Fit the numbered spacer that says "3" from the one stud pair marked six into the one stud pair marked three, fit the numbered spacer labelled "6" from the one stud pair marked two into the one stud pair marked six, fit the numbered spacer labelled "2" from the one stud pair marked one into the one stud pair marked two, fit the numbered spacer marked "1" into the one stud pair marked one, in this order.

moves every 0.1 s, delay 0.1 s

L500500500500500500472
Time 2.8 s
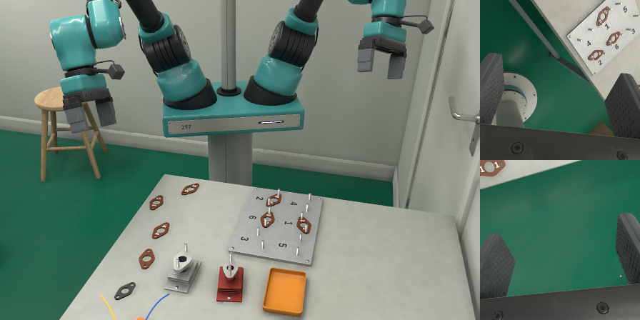C531 R419622488521590462467470410094 L582603520489588453416466457094

L497502498500501500500
L492506495500502499500
L484513490499504498500
L474520484498507496500
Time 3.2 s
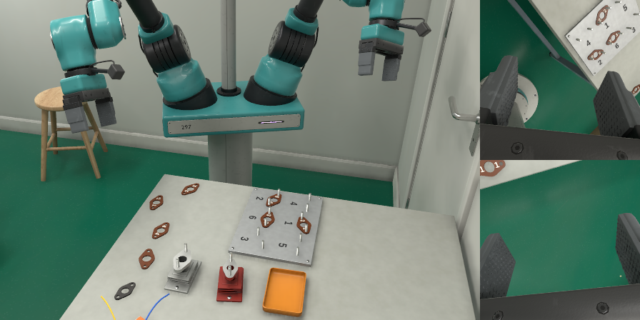C531 R419622488520590462467470410094 L580604519489588453415467459067

L467525479498509495500
L465527478498510495500
L463528477498510495500
L463528478497510494500
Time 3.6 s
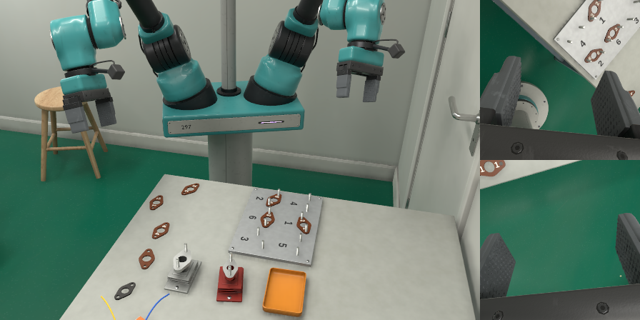C531 R419622488520590462467470410094 L566616509489587452408473472066

L464528478497511494500
L463528478497511495500
L463527477497510495500
L464528477498510495500
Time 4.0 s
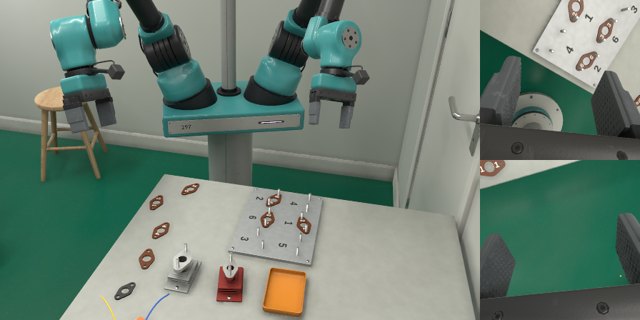C531 R419622488520590462467470410094 L549628500489586451403481488066

L464528477498511495500
L464527477497511495500
L464527476497511495500
L464527476497510495500
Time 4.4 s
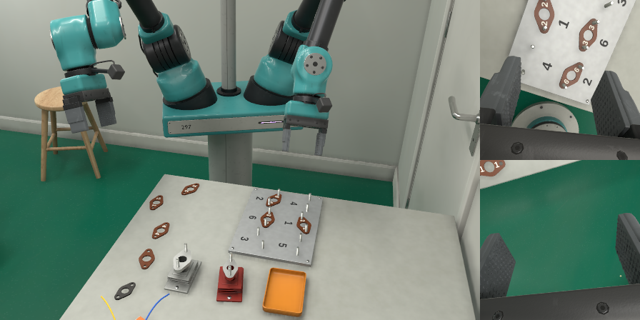C531 R419622488520590462467470410094 L533640489488586450401489505066

L464527476497510495500
L466527478497510495500
L471525481498509496500
L479521486499506497500
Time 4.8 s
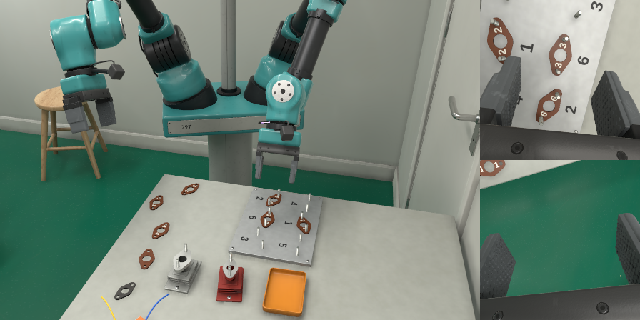C531 R419622488520590462467470410094 L518653480487585449402497520066

L488514491499504498500
L495508496
L499504498
hold
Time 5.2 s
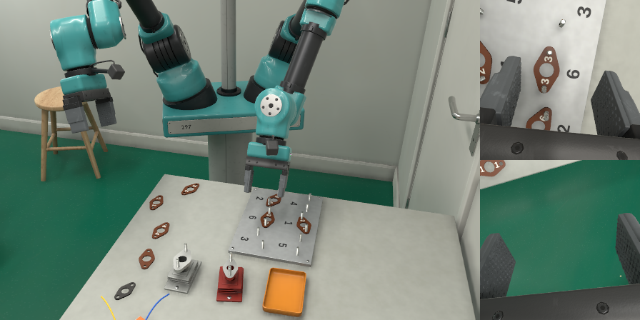C531 R419622488520590462467470410094 L513658477487585449403500525066

hold
L500500500500500500482
L501504498
L503510495
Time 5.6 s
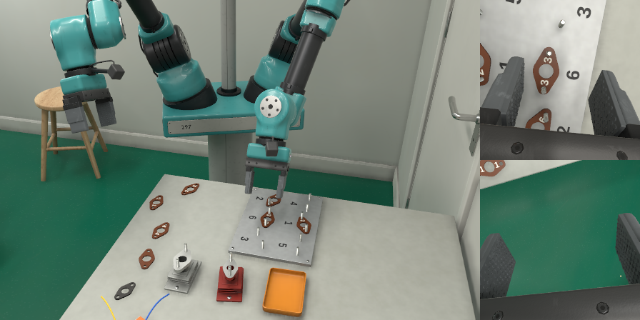C531 R419622488521590462467470410094 L513659476487585449403500525056

L504518491
L504524489
L503524493
L501518498
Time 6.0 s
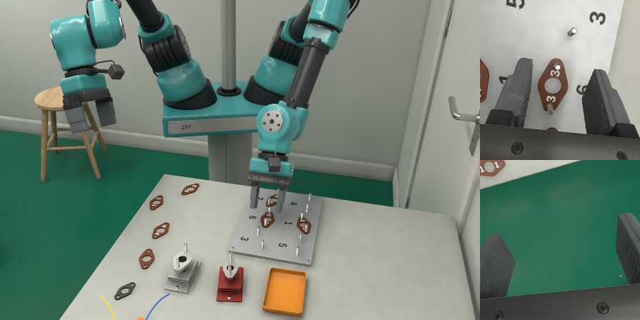C531 R419622488520590462467470410094 L515667473487585449403500525048

L501511500
L500506500
L500503500
L500501500
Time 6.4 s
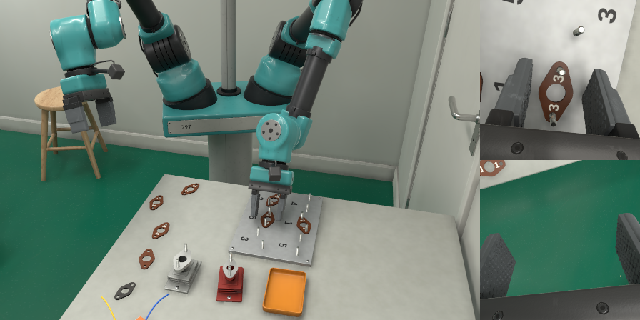C531 R419622488521590462467470410094 L515672472487585449403500525048

hold
hold
L500502500
L500503500
L500503500
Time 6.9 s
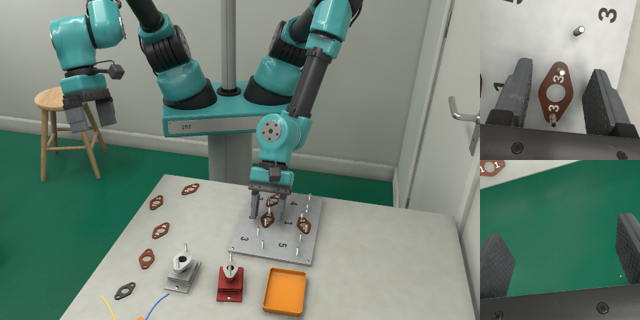C531 R419622488521590462467470410094 L515672472487585449403500525048

L500502500
hold
hold
L500500500499500500460
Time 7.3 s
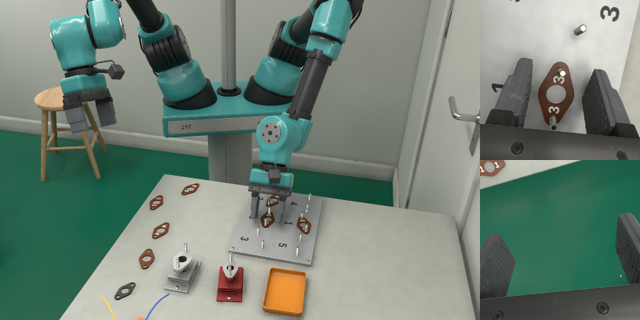C531 R419622488521590462467470410094 L515673472487585449403500525048

L500500500499500500460
L500500500500500500460
L500500500501500500463
hold
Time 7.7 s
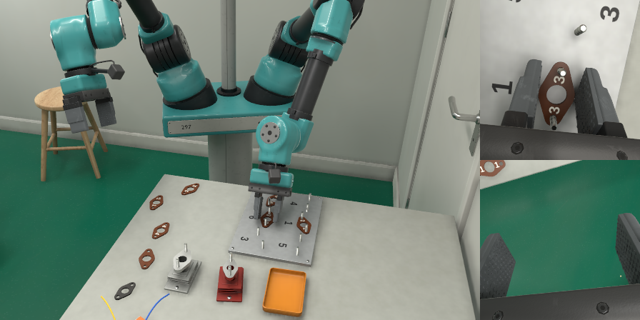C531 R419622488521590462467470410094 L515673472487585448403500525033

hold
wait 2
L500498500
L500495500
L500492500
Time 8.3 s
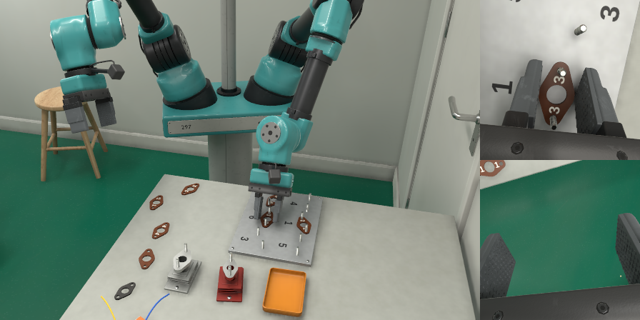C531 R419622488521590462467470410094 L515673472487585449403500525033

L500491500
L499490500
L499490500
L500492500
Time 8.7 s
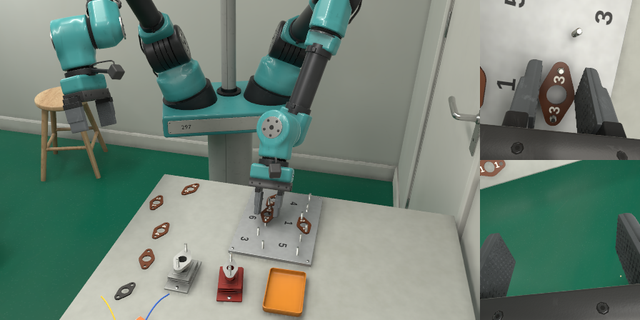C531 R419622488521590462467470410094 L515669472487585449403500525033

L500494500
L500496500
hold
hold
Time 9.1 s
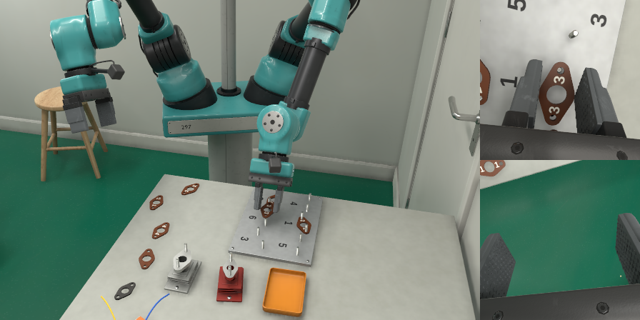C531 R419622488521590462467470410094 L515666472487585449403500525033

hold
L499498495500496500500
L498496490500492500500
L497496485500488500500
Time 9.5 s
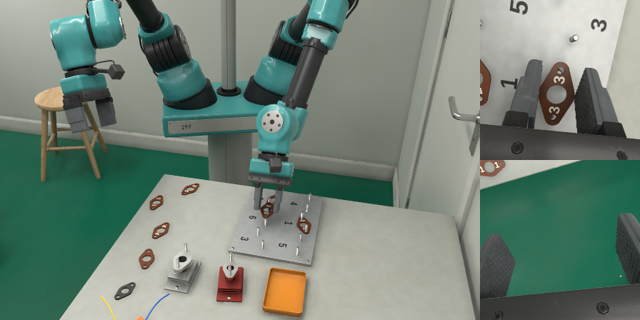C531 R419622488521590462467470410094 L515665471489585449402500521033

L497497482500485500500
L496499481501483499500
L496500481501483499500
L495501482501485499500
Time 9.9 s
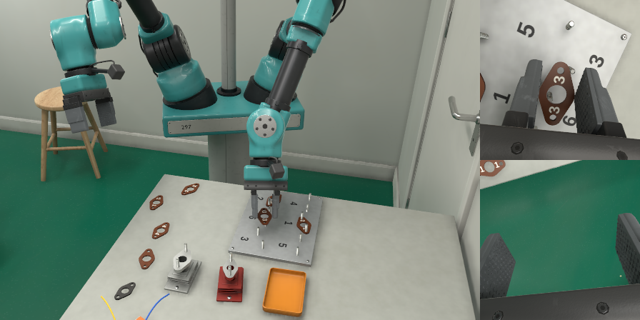C531 R419622488520590462467470410094 L513664463500586448400499498033

L496503485501487499500
L497503490500491500500
L499502494500495500500
L499501497
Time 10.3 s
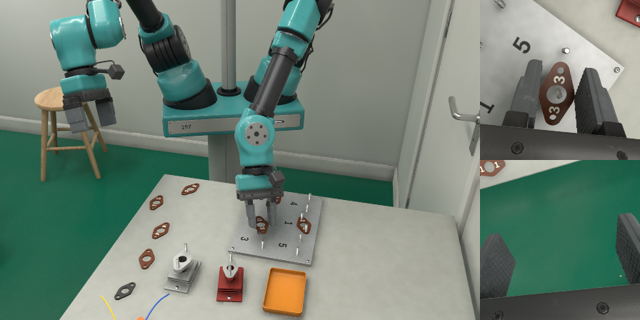C531 R419622488520590462467470410094 L512665457509586450402500481033

hold
hold
hold
L500501495
L500502491
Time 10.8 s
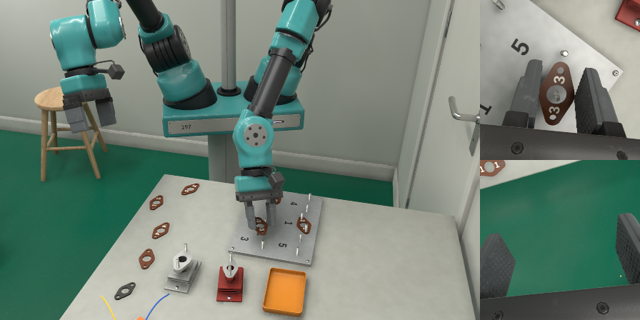C531 R419622488521590462467470410094 L512666457510586450402500481033

L500503491
L500501493
L500501496
hold
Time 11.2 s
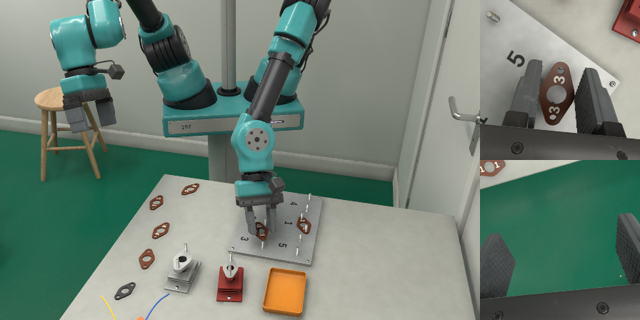C531 R419622488520590462467470410094 L512667453510586450402500481033

hold
hold
L500501500
L500502500
L500503500
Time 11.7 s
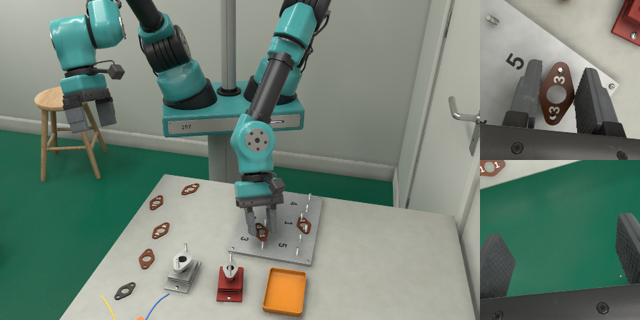C531 R419622488521590462467470410094 L512667453510586450402500481033

L500503500
L500504500
L500505500
L500507500
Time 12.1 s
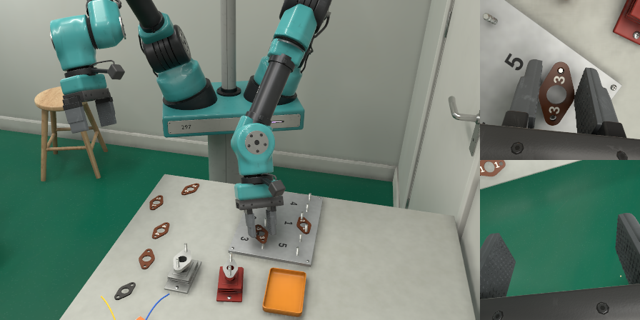C531 R419622488521590462467470410094 L512668453510586450402500481033

L500508500
L500508500
L500507500
L500506500
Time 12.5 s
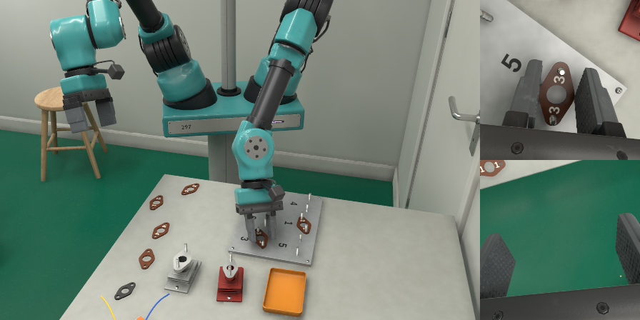C531 R419622488521590462467470410094 L512671453510586450402500481033

L500504500
L500502501
hold
hold
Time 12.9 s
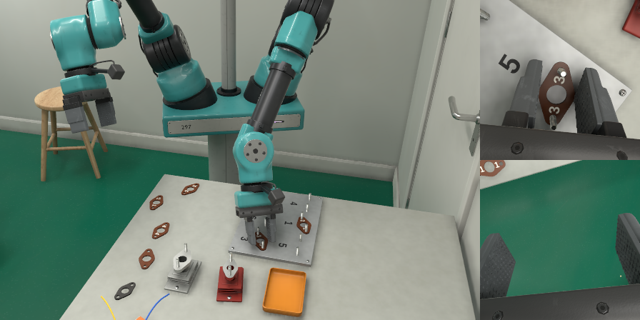C531 R419622488521590462467470410094 L512673453510586450402500481033

L500501500500500500515
hold
hold
hold
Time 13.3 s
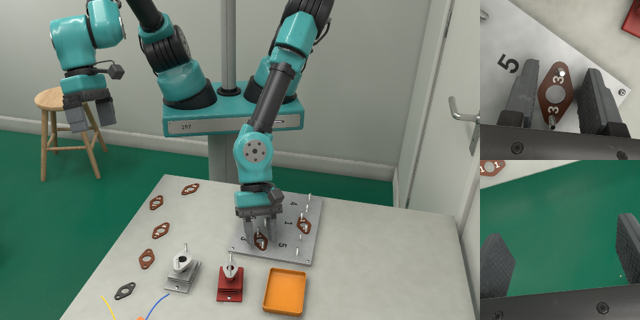C531 R419622488521590462467470410094 L511673453510586450402500481043

R500500500 L501501500
hold
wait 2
L501493500500501500500
R500500500 L501485502500502500500
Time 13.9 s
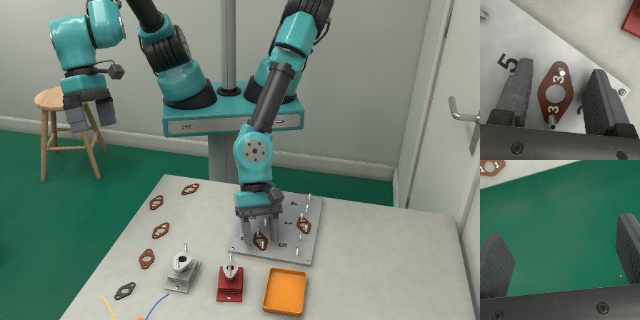C531 R419622488521590462467470410094 L512673453510586450402500481048

L502478512500508500500
L505478524501514500500
L508483534500517500500
L509493541500518500500
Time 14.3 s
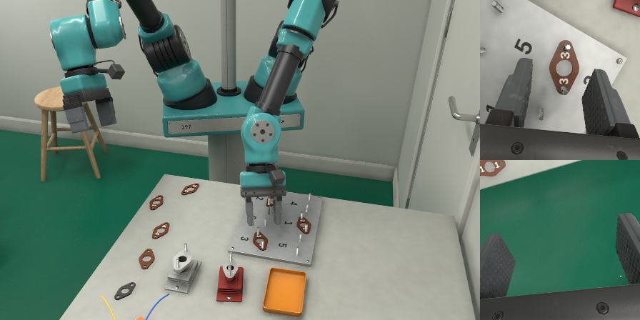C531 R419622488521590462467470410094 L513664460502586449400500496048

L510498547501519500500
L510501547501519500500
L510505546501519501500
L509509543501518501500
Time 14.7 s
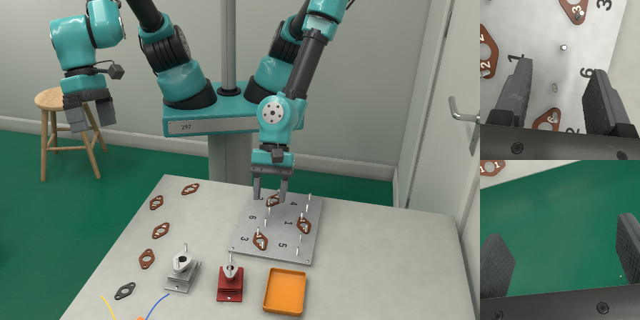C531 R419622488521590462467470410094 L517663480489586450403501524048

L506515531501514500500
L503521518501511500500
L501519508
L501510502500502501500
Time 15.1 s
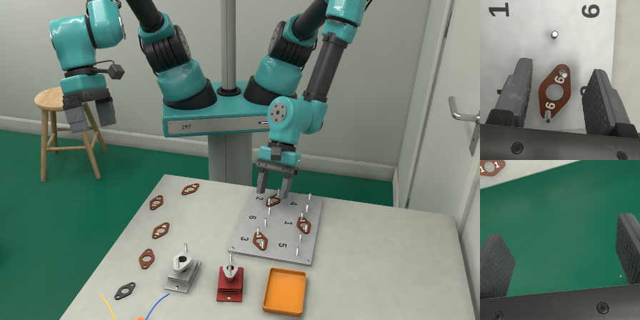C531 R419622488521590462467470410094 L519670492480587454409501542048

L500505500
hold
hold
hold
L500501501
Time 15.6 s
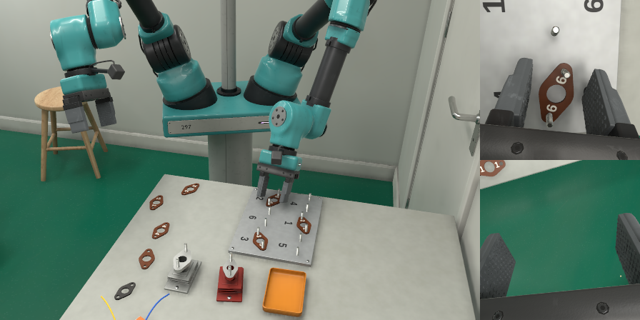C531 R419622488521590462467470410094 L519672492479586454410500543048

L500503501500499500500
L500504500
L500503500
hold
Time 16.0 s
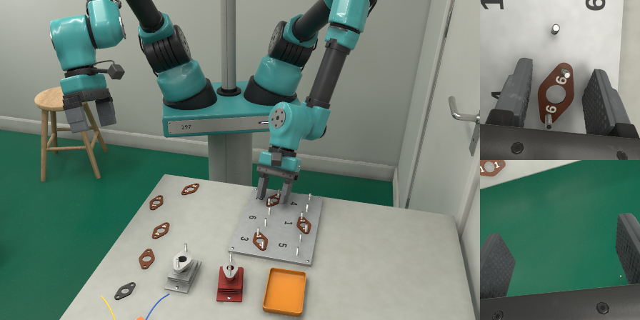C531 R419622488521590462467470410094 L519673492479586454409500542048

hold
L500501500501500500460
L500501500501500500460
L500501500500500500460
L499501501500500500461
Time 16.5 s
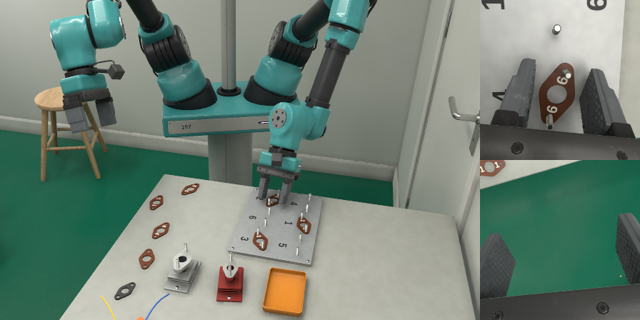C531 R419622488521590462467470410094 L520673492479587455409500542039

hold
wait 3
L500498500
L500496500
L500492500
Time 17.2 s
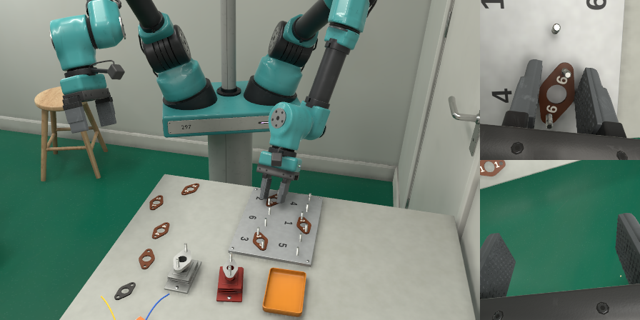C531 R419622488521590462467470410094 L519673492479587455409500542033

L500490500
L500490500
L500490500
L500491500
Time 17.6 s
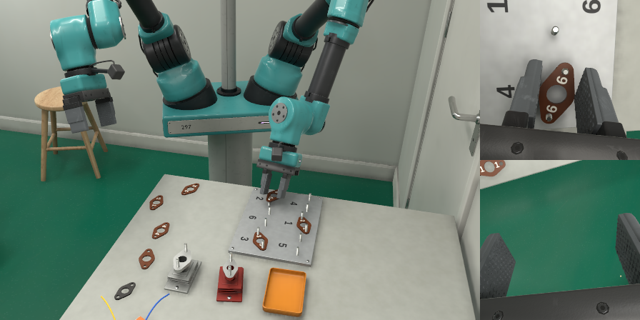C531 R419622488521590462467470410094 L520669492479587455409500542033

L500493500
hold
hold
hold
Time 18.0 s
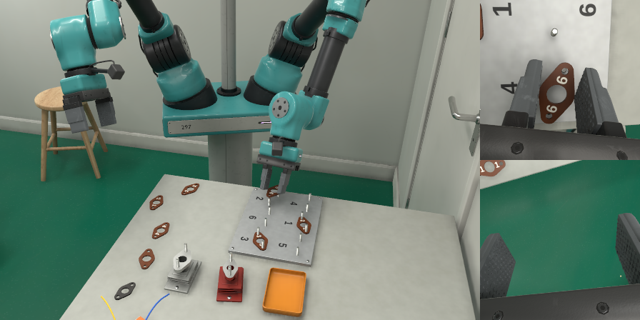C531 R419622488521590462467470410094 L520666492479587455409500542033

L499497496500497500500
L498495490500494500500
L496495481500491500500
L495496473500487499500
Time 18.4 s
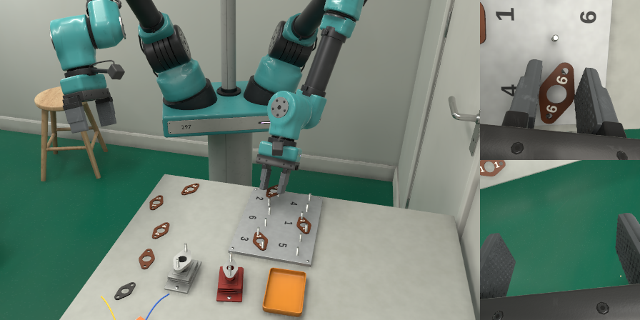C531 R419622488520590462467470410094 L519665490481587454407500538033

L494498471500485499500
L494501471500485499500
L495504476501487499500
L496505482500490500500
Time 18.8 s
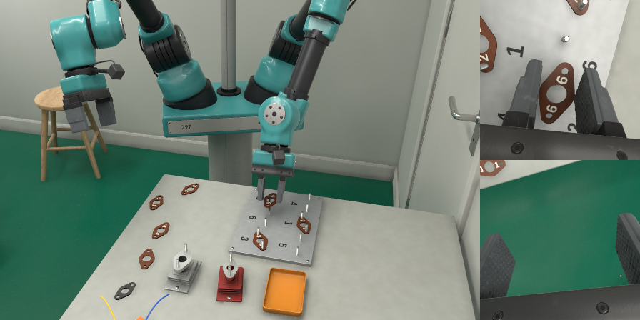C531 R419622488520590462467470410094 L517665478491587452402500518033

L498504489500494500500
L499503495
hold
L500501499
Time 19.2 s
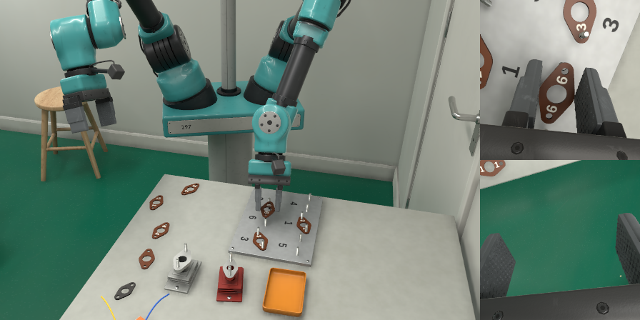C531 R419622488520590462467470410094 L516666473496588452400500508033

hold
hold
L501501500
L501502500
L501503500
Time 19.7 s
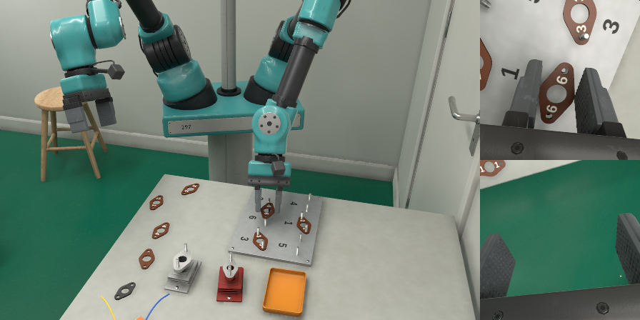C531 R419622488521590462467470410094 L516667472496588452400500508033

L500503500
L500504500
L500505500
L500507500
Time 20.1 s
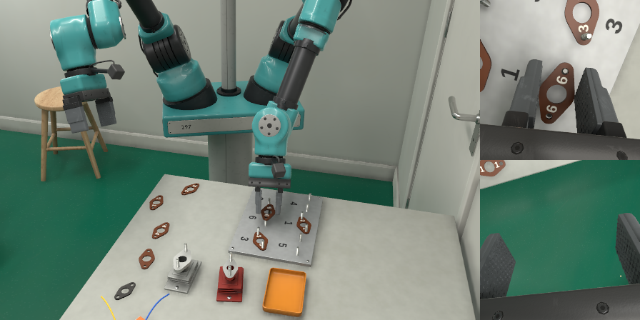C531 R419622488521590462467470410094 L516668472496587452400500508033

L500508500
L500508500
L500508500
L500506500
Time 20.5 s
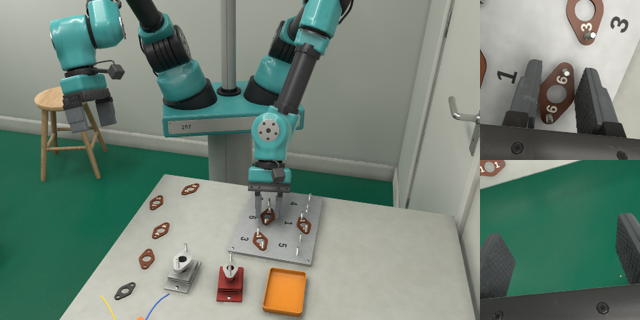C531 R419622488521590462467470410094 L516671472496588452400500508033

L500504500
hold
hold
hold
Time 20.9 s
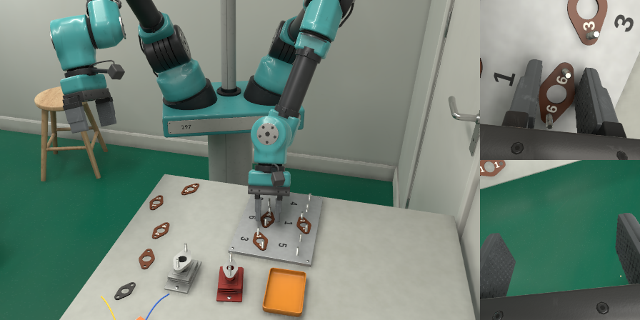C531 R419622488521590462467470410094 L516673472496587452400500508033

L500500500500500500515
hold
hold
hold
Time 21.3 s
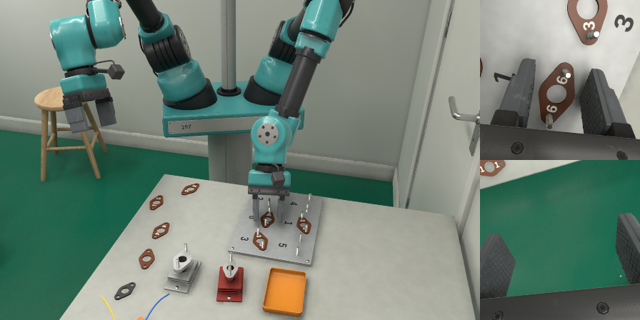C531 R419622488521590462467470410094 L516673472496587452400500508047

hold
hold
L500495500
L502488500500499500500
L508480498500494500500
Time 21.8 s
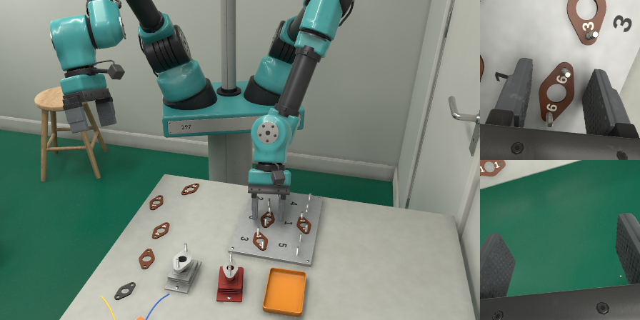C531 R419622488521590462467470410094 L516672472496587452400500508048

L516475496500490500500
L529482493500487500500
L540493490500485500500
L541506489500485499500
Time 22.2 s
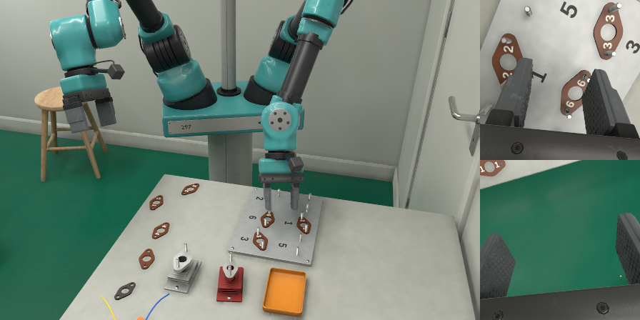C531 R419622488521590462467470410094 L526664470503587452400500492048

L535513491500486499500
L521518495500490500500
L507516498500495500500
L501512499
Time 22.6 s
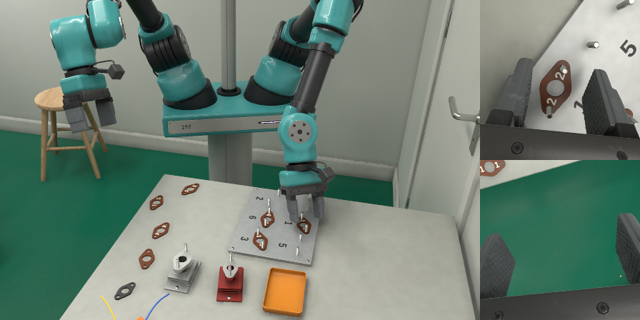C531 R419622488521590462467470410094 L538669467512588453403500475048

L500507500
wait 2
L500500500
hold
L500501500
L500502500500499500500
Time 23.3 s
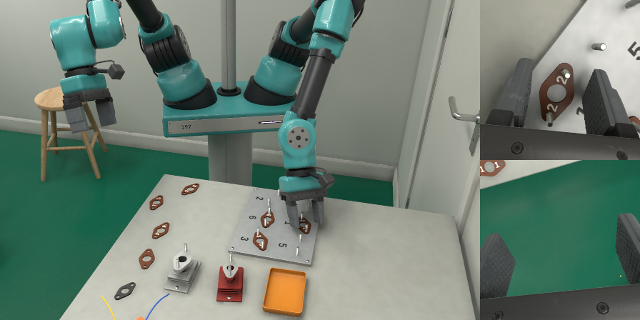C531 R419622488521590462467470410094 L538672467513588453403500474048

L500503500
L500503500
L500502500
hold
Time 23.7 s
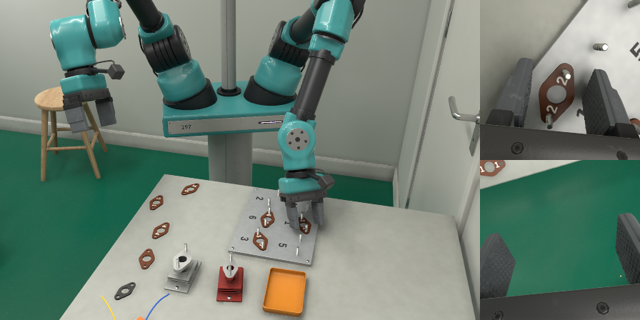C531 R419622488521590462467470410094 L538673467513588453404500473048

hold
L500501500500500500460
L500501500500500500460
L500501500500500500460
L500501500500500500460
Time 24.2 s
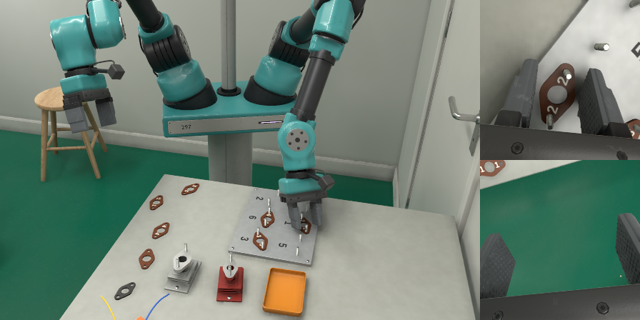C531 R419622488521590462467470410094 L538673467513588453404500473035

L500501500
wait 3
L500498500
L500495500
L500492500
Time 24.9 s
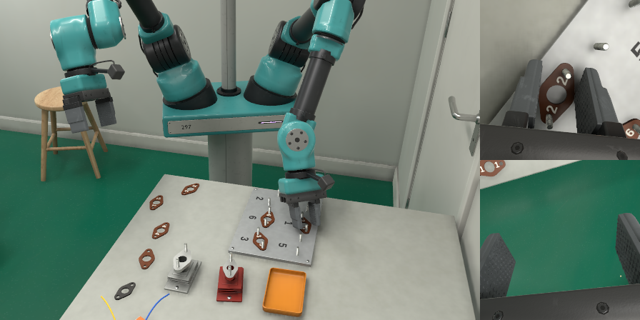C531 R419622488521590462467470410094 L538673467513588453404500473033

L500491500
L500490500
L500490500
L500491500
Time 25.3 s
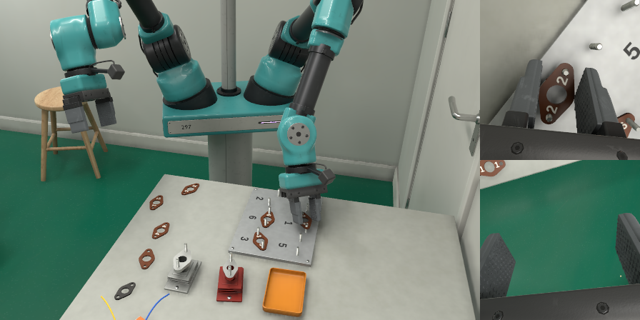C531 R419622488521590462467470410094 L538669467513588453404500473033

L500493500
hold
L500499500
hold
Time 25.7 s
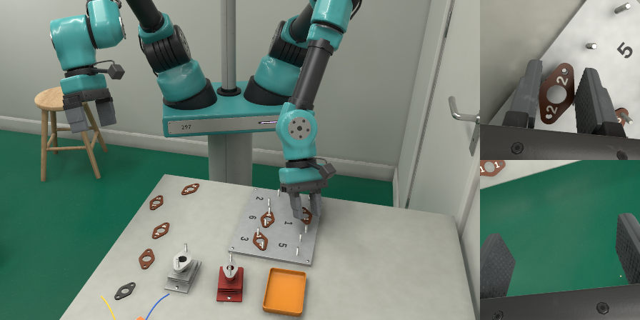C531 R419622488521590462467470410094 L538666467513588453404500473033

hold
L497498504500504500500
L493496509500508500500
L489495515500512500500
L486496519500515500500
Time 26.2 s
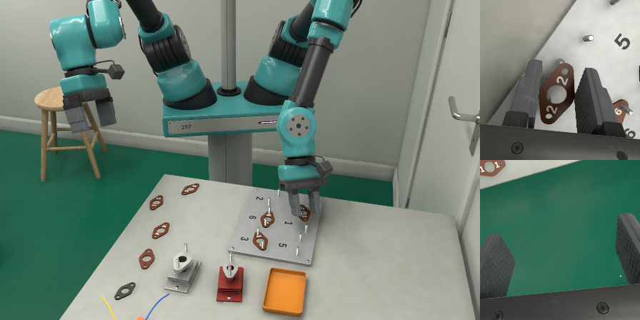C531 R419622488521590462467470410094 L536665469511587453402500479033

L485497520500517501500
L484499521500517501500
L485500521500517500500
L484501521500517500500
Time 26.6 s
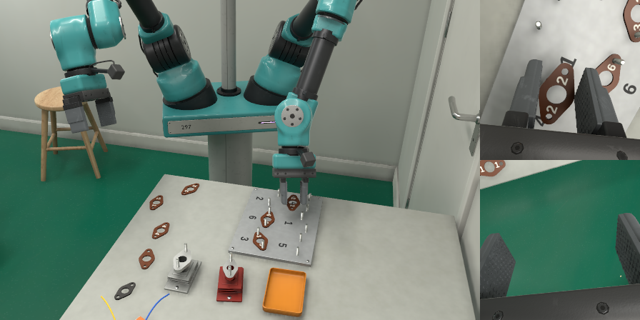C531 R419622488521590462467470410094 L530664478499587451400500503033

L485502521501517501500
L485503521501517501500
L487505519500516500500
L489506516500513500500
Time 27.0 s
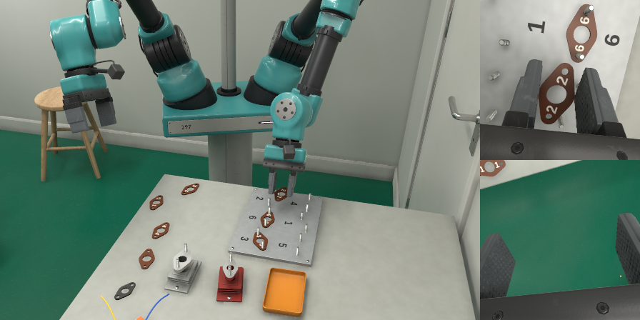C531 R419622488521590462467470410094 L523665487487588454404500528033

L493505511501508501500
L496504506501504501500
L498502502500502500500
hold
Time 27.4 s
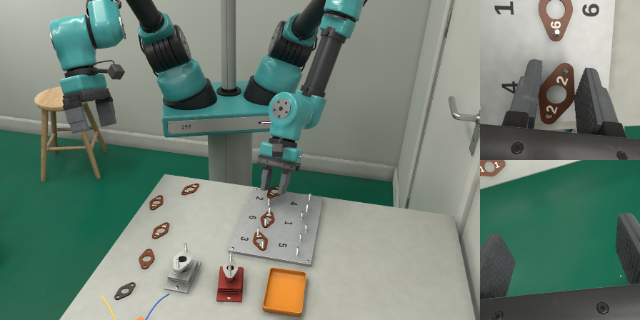C531 R419622488521590462467470410094 L520667492480588456409500541033

hold
hold
L500501500
L500502500
L500503500
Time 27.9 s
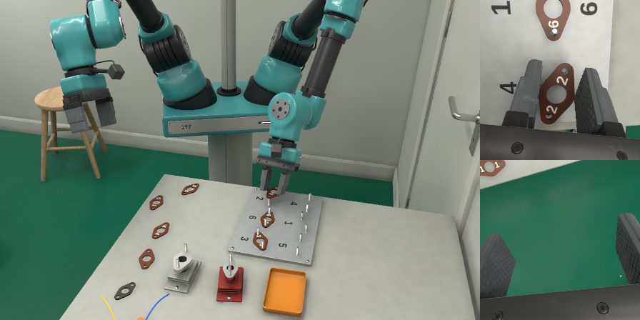C531 R419622488521590462467470410094 L519667492480588456409500541033

L500504500
L500505500
L500505500
L500506500
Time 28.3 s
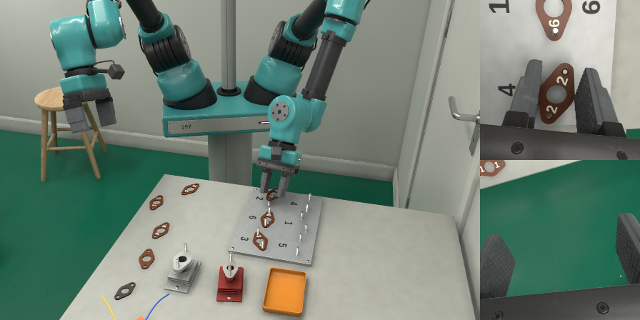C531 R419622488521590462467470410094 L519669492480588456409500541033

L500507500
L500507500
L500507500
L500506500
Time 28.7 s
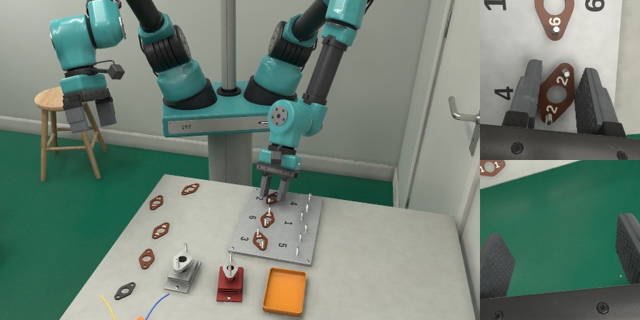C531 R419622488521590462467470410094 L519672492480588456409500542033

L500504500
L500502500
hold
hold
L500501500500500500515
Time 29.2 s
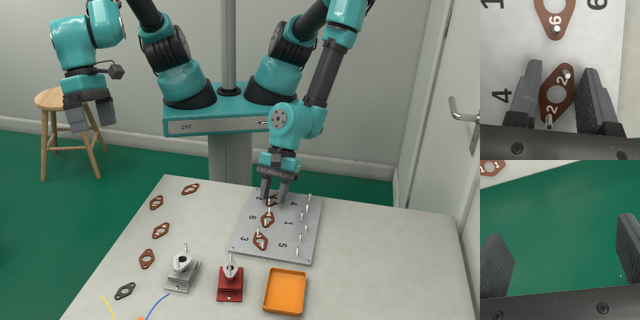C531 R419622488521590462467470410094 L519673492480588456409500542033

hold
hold
hold
hold
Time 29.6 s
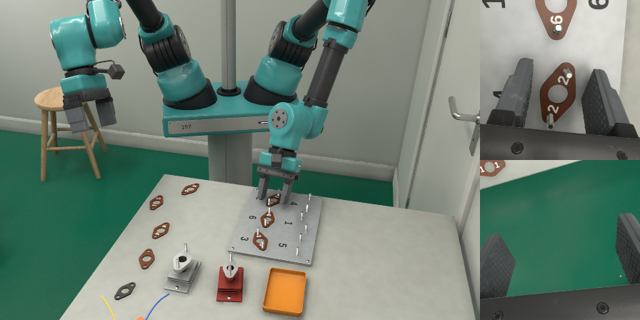C531 R419622488521590462467470410094 L520673492480588456409500542047

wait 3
L499494500
L497487500500499500506
L488479500
L476476500499498500500
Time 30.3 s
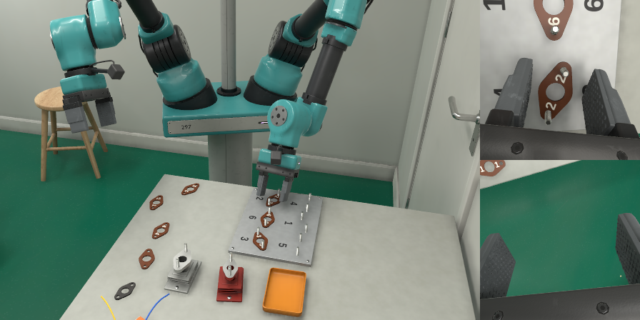C531 R419622488521590462467470410094 L519670492480588456409500541050

L464483500499497500500
L455493500499497500500
L450498500499497500500
L450499501499497501500
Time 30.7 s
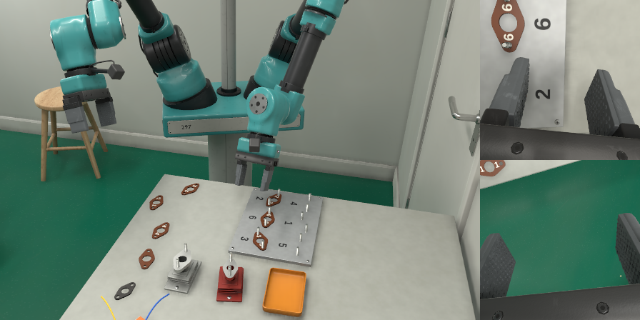C531 R419622488520590462467470410094 L504663492482587454407500538053

L449500501499497501500
L451499500499497500500
L450500500499497500500
L449500501499497500500
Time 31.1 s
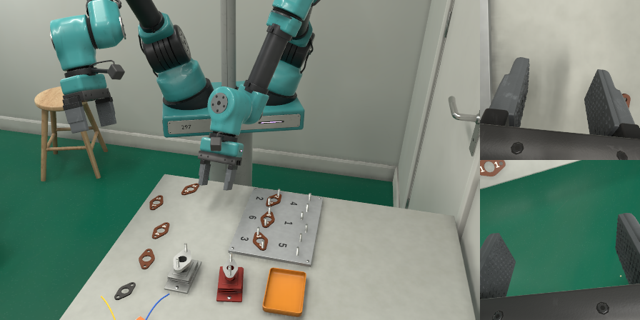C531 R419622488520590462467470410094 L482663492483586453406500533053

L450500501499497500500
L451500501499497501500
L451505500499497501500
L455509500499497500500
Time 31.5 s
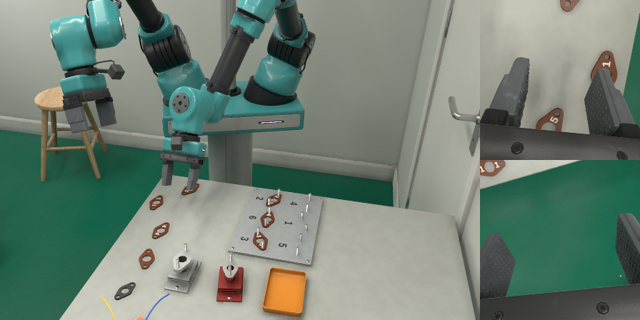C531 R419622488520590462467470410094 L460663492485586451404500529053

L471516500
L488520500499499500500
L497516500
L499509500
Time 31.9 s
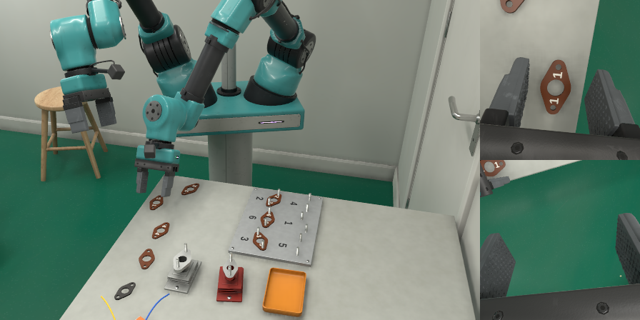C531 R419622488520590462467470410094 L447670492487585450403500526053

R500500500
L500501500
hold
hold
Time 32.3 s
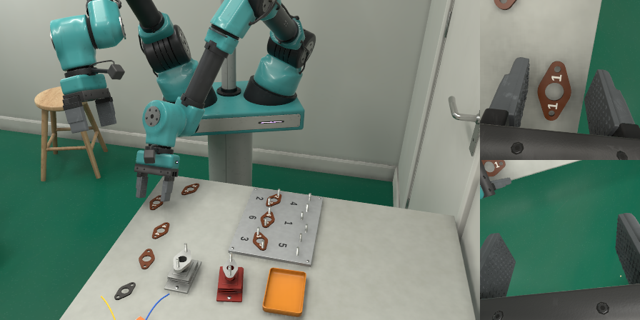C531 R419622488521590462467470410094 L446672492487585449403500526053

L501504500500499500500
L502507500500498500500
L501507499
L500506500
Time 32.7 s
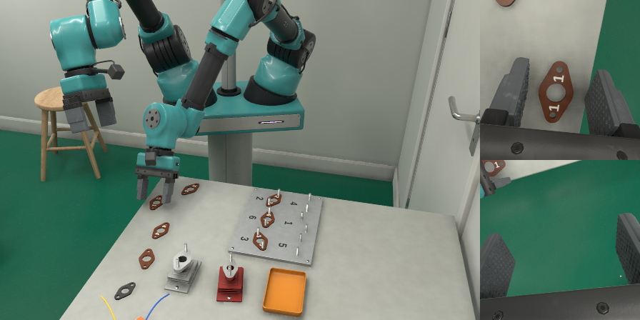C531 R419622488521590462467470410094 L447674492488585449403500524053

L500503500
hold
L500501500500500500460
L500501500500500500460
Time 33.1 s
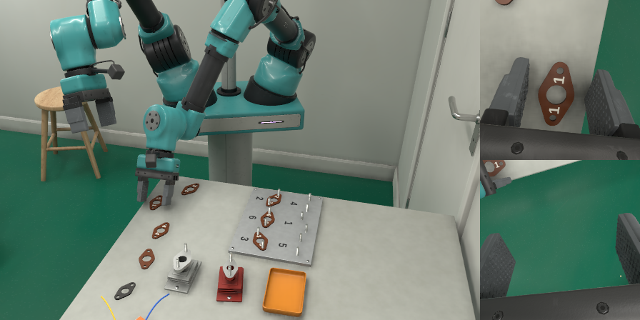C531 R419622488521590462467470410094 L447675492488585449403500524053

L500501500500500500460
L501501500500500500460
L500501500500500500466
hold
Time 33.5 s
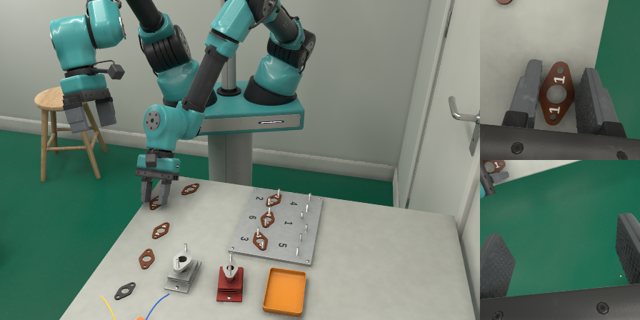C531 R419622488521590462467470410094 L447675492488585449403500524033

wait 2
L500497499
L500493499
L500488500
L500485501
L500484500
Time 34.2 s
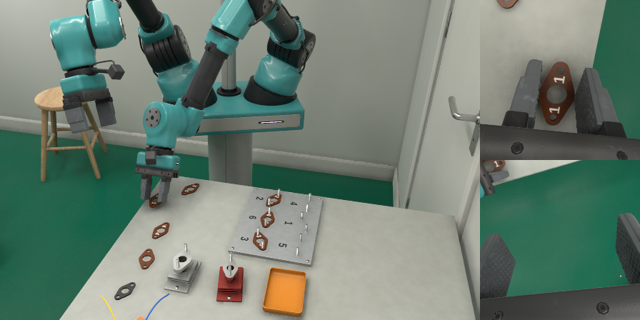C531 R419622488521590462467470410094 L447672492487585449403500524033

L500487500
L500493500
hold
hold
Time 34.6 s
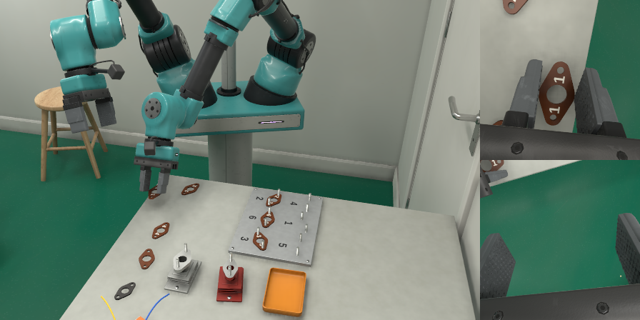C531 R419622488521590462467470410094 L447667492487585449403500524033

hold
L507499498500499500500
L516497495500498500500
L530496491500497500500
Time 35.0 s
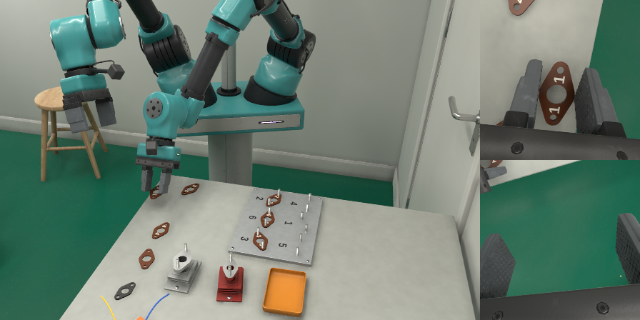C531 R419622488521590462467470410094 L449666491488585449403500523033

L542495488500496500500
L549496486501495500500
L550497486501494500500
L552499485500494500500
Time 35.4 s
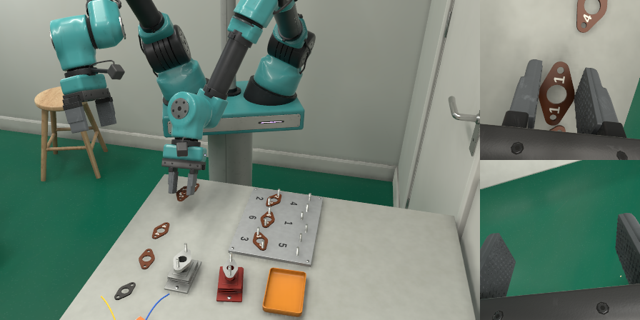C531 R419622488521590462467470410094 L468665486491585449401500516033

L551500486500495500500
L552500485500494500500
L552500485500494500500
L553500485500494500500
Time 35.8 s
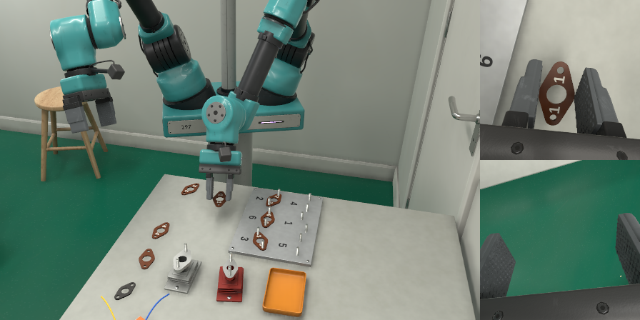C531 R419622488521590462467470410094 L491664480496585448400500508033

L552500486500494499500
L552500486500494499500
L551500485500495500500
L551502485500495500500
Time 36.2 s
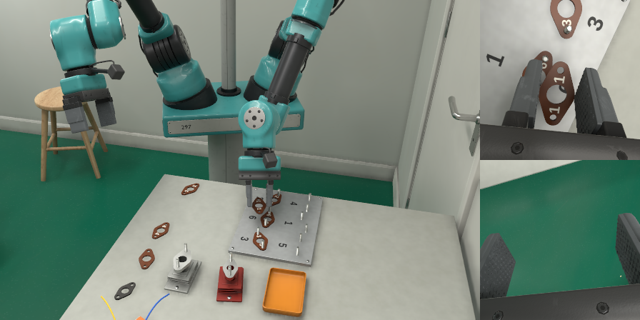C531 R419622488521590462467470410094 L514664474501585448400500499033

L549504486500494500500
L540504489500495500500
L531504492500497500500
L518503494
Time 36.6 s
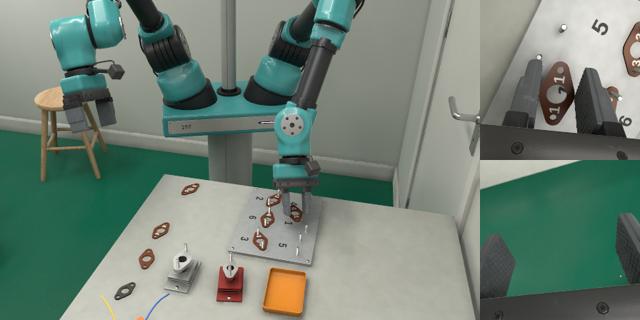C531 R419622488521590462467470410094 L533666468504586449400500492033

L509501497
L503500499
L501500500
hold
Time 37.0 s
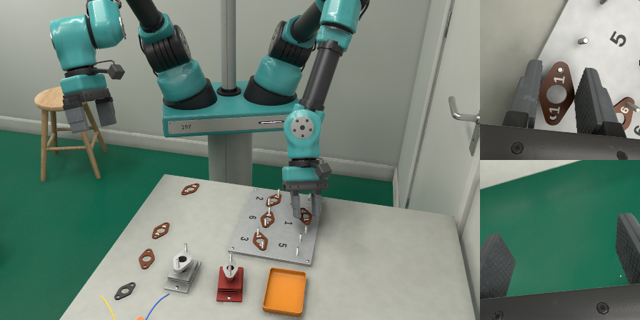C531 R419622488521590462467470410094 L537667467505586448400500491033

hold
L500501500
L500502500
L500503500
L500504500
L500505500
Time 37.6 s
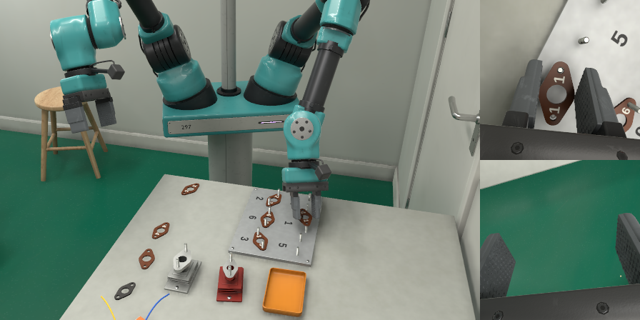C531 R419622488521590462467470410094 L537667467505586448400500491033

L500506500
L500507500
L500507500
L500507500
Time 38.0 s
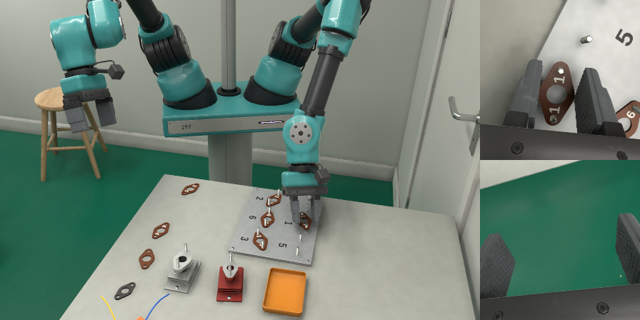C531 R419622488521590462467470410094 L537670467505586448400500491033

L500507500
L500506500
L500504500
hold
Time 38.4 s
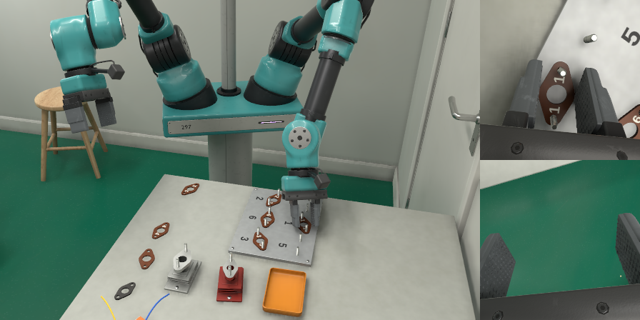C531 R419622488521590462467470410094 L537673467505586448400500491033

hold
L500501500500500500515
hold
hold
hold
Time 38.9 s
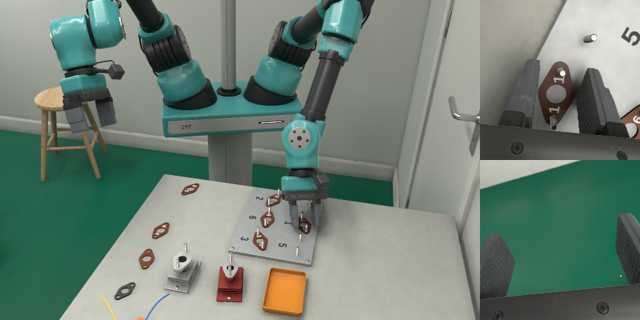C531 R419622488521590462467470410094 L537673467505585448400500491041

hold
hold
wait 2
L501495500
L501486500
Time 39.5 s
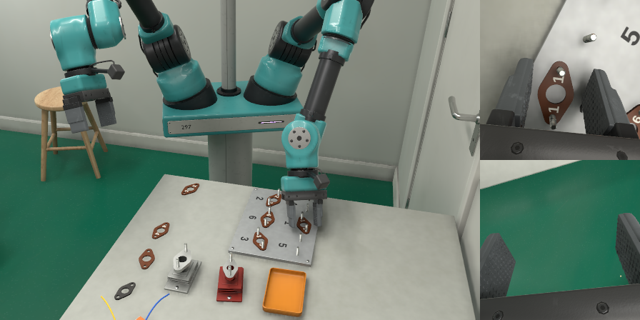C531 R419622488521590462467470410094 L537673467505585448400500491047

L500472503
L500463508
L501459518
L501462528
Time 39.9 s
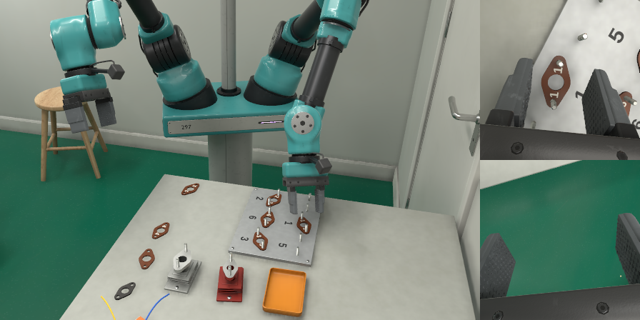C531 R419622488521590462467470410094 L537662469505585448400500491048

L502465534
L501469535
L501476530
L501483522
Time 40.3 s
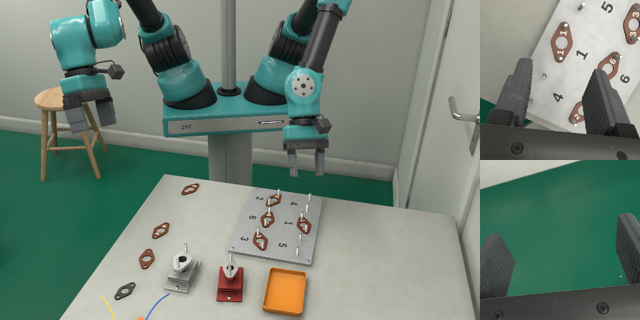C531 R419622488521590462467470410094 L538646483505585448400500491048

L501489514
L500495506
L500498502
hold
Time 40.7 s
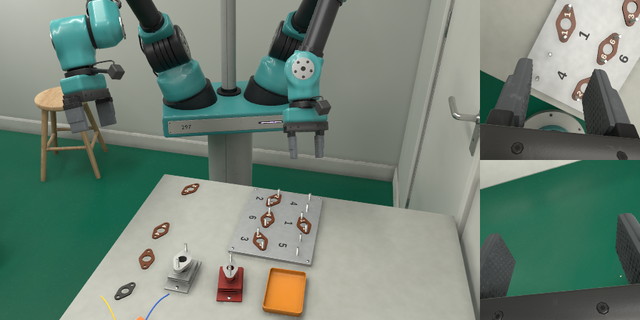C531 R419622488521590462467470410094 L538641489505585448400500491048

hold
hold
hold
hold
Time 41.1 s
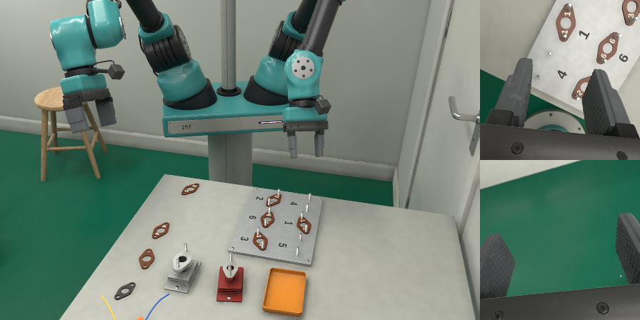C531 R419622488521590462467470410094 L538641489505585448400500491048

hold
hold
hold
hold
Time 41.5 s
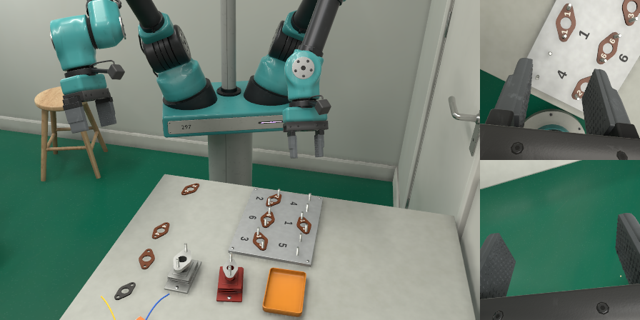C531 R419622488521590462467470410094 L538641489505585448400500491048

done
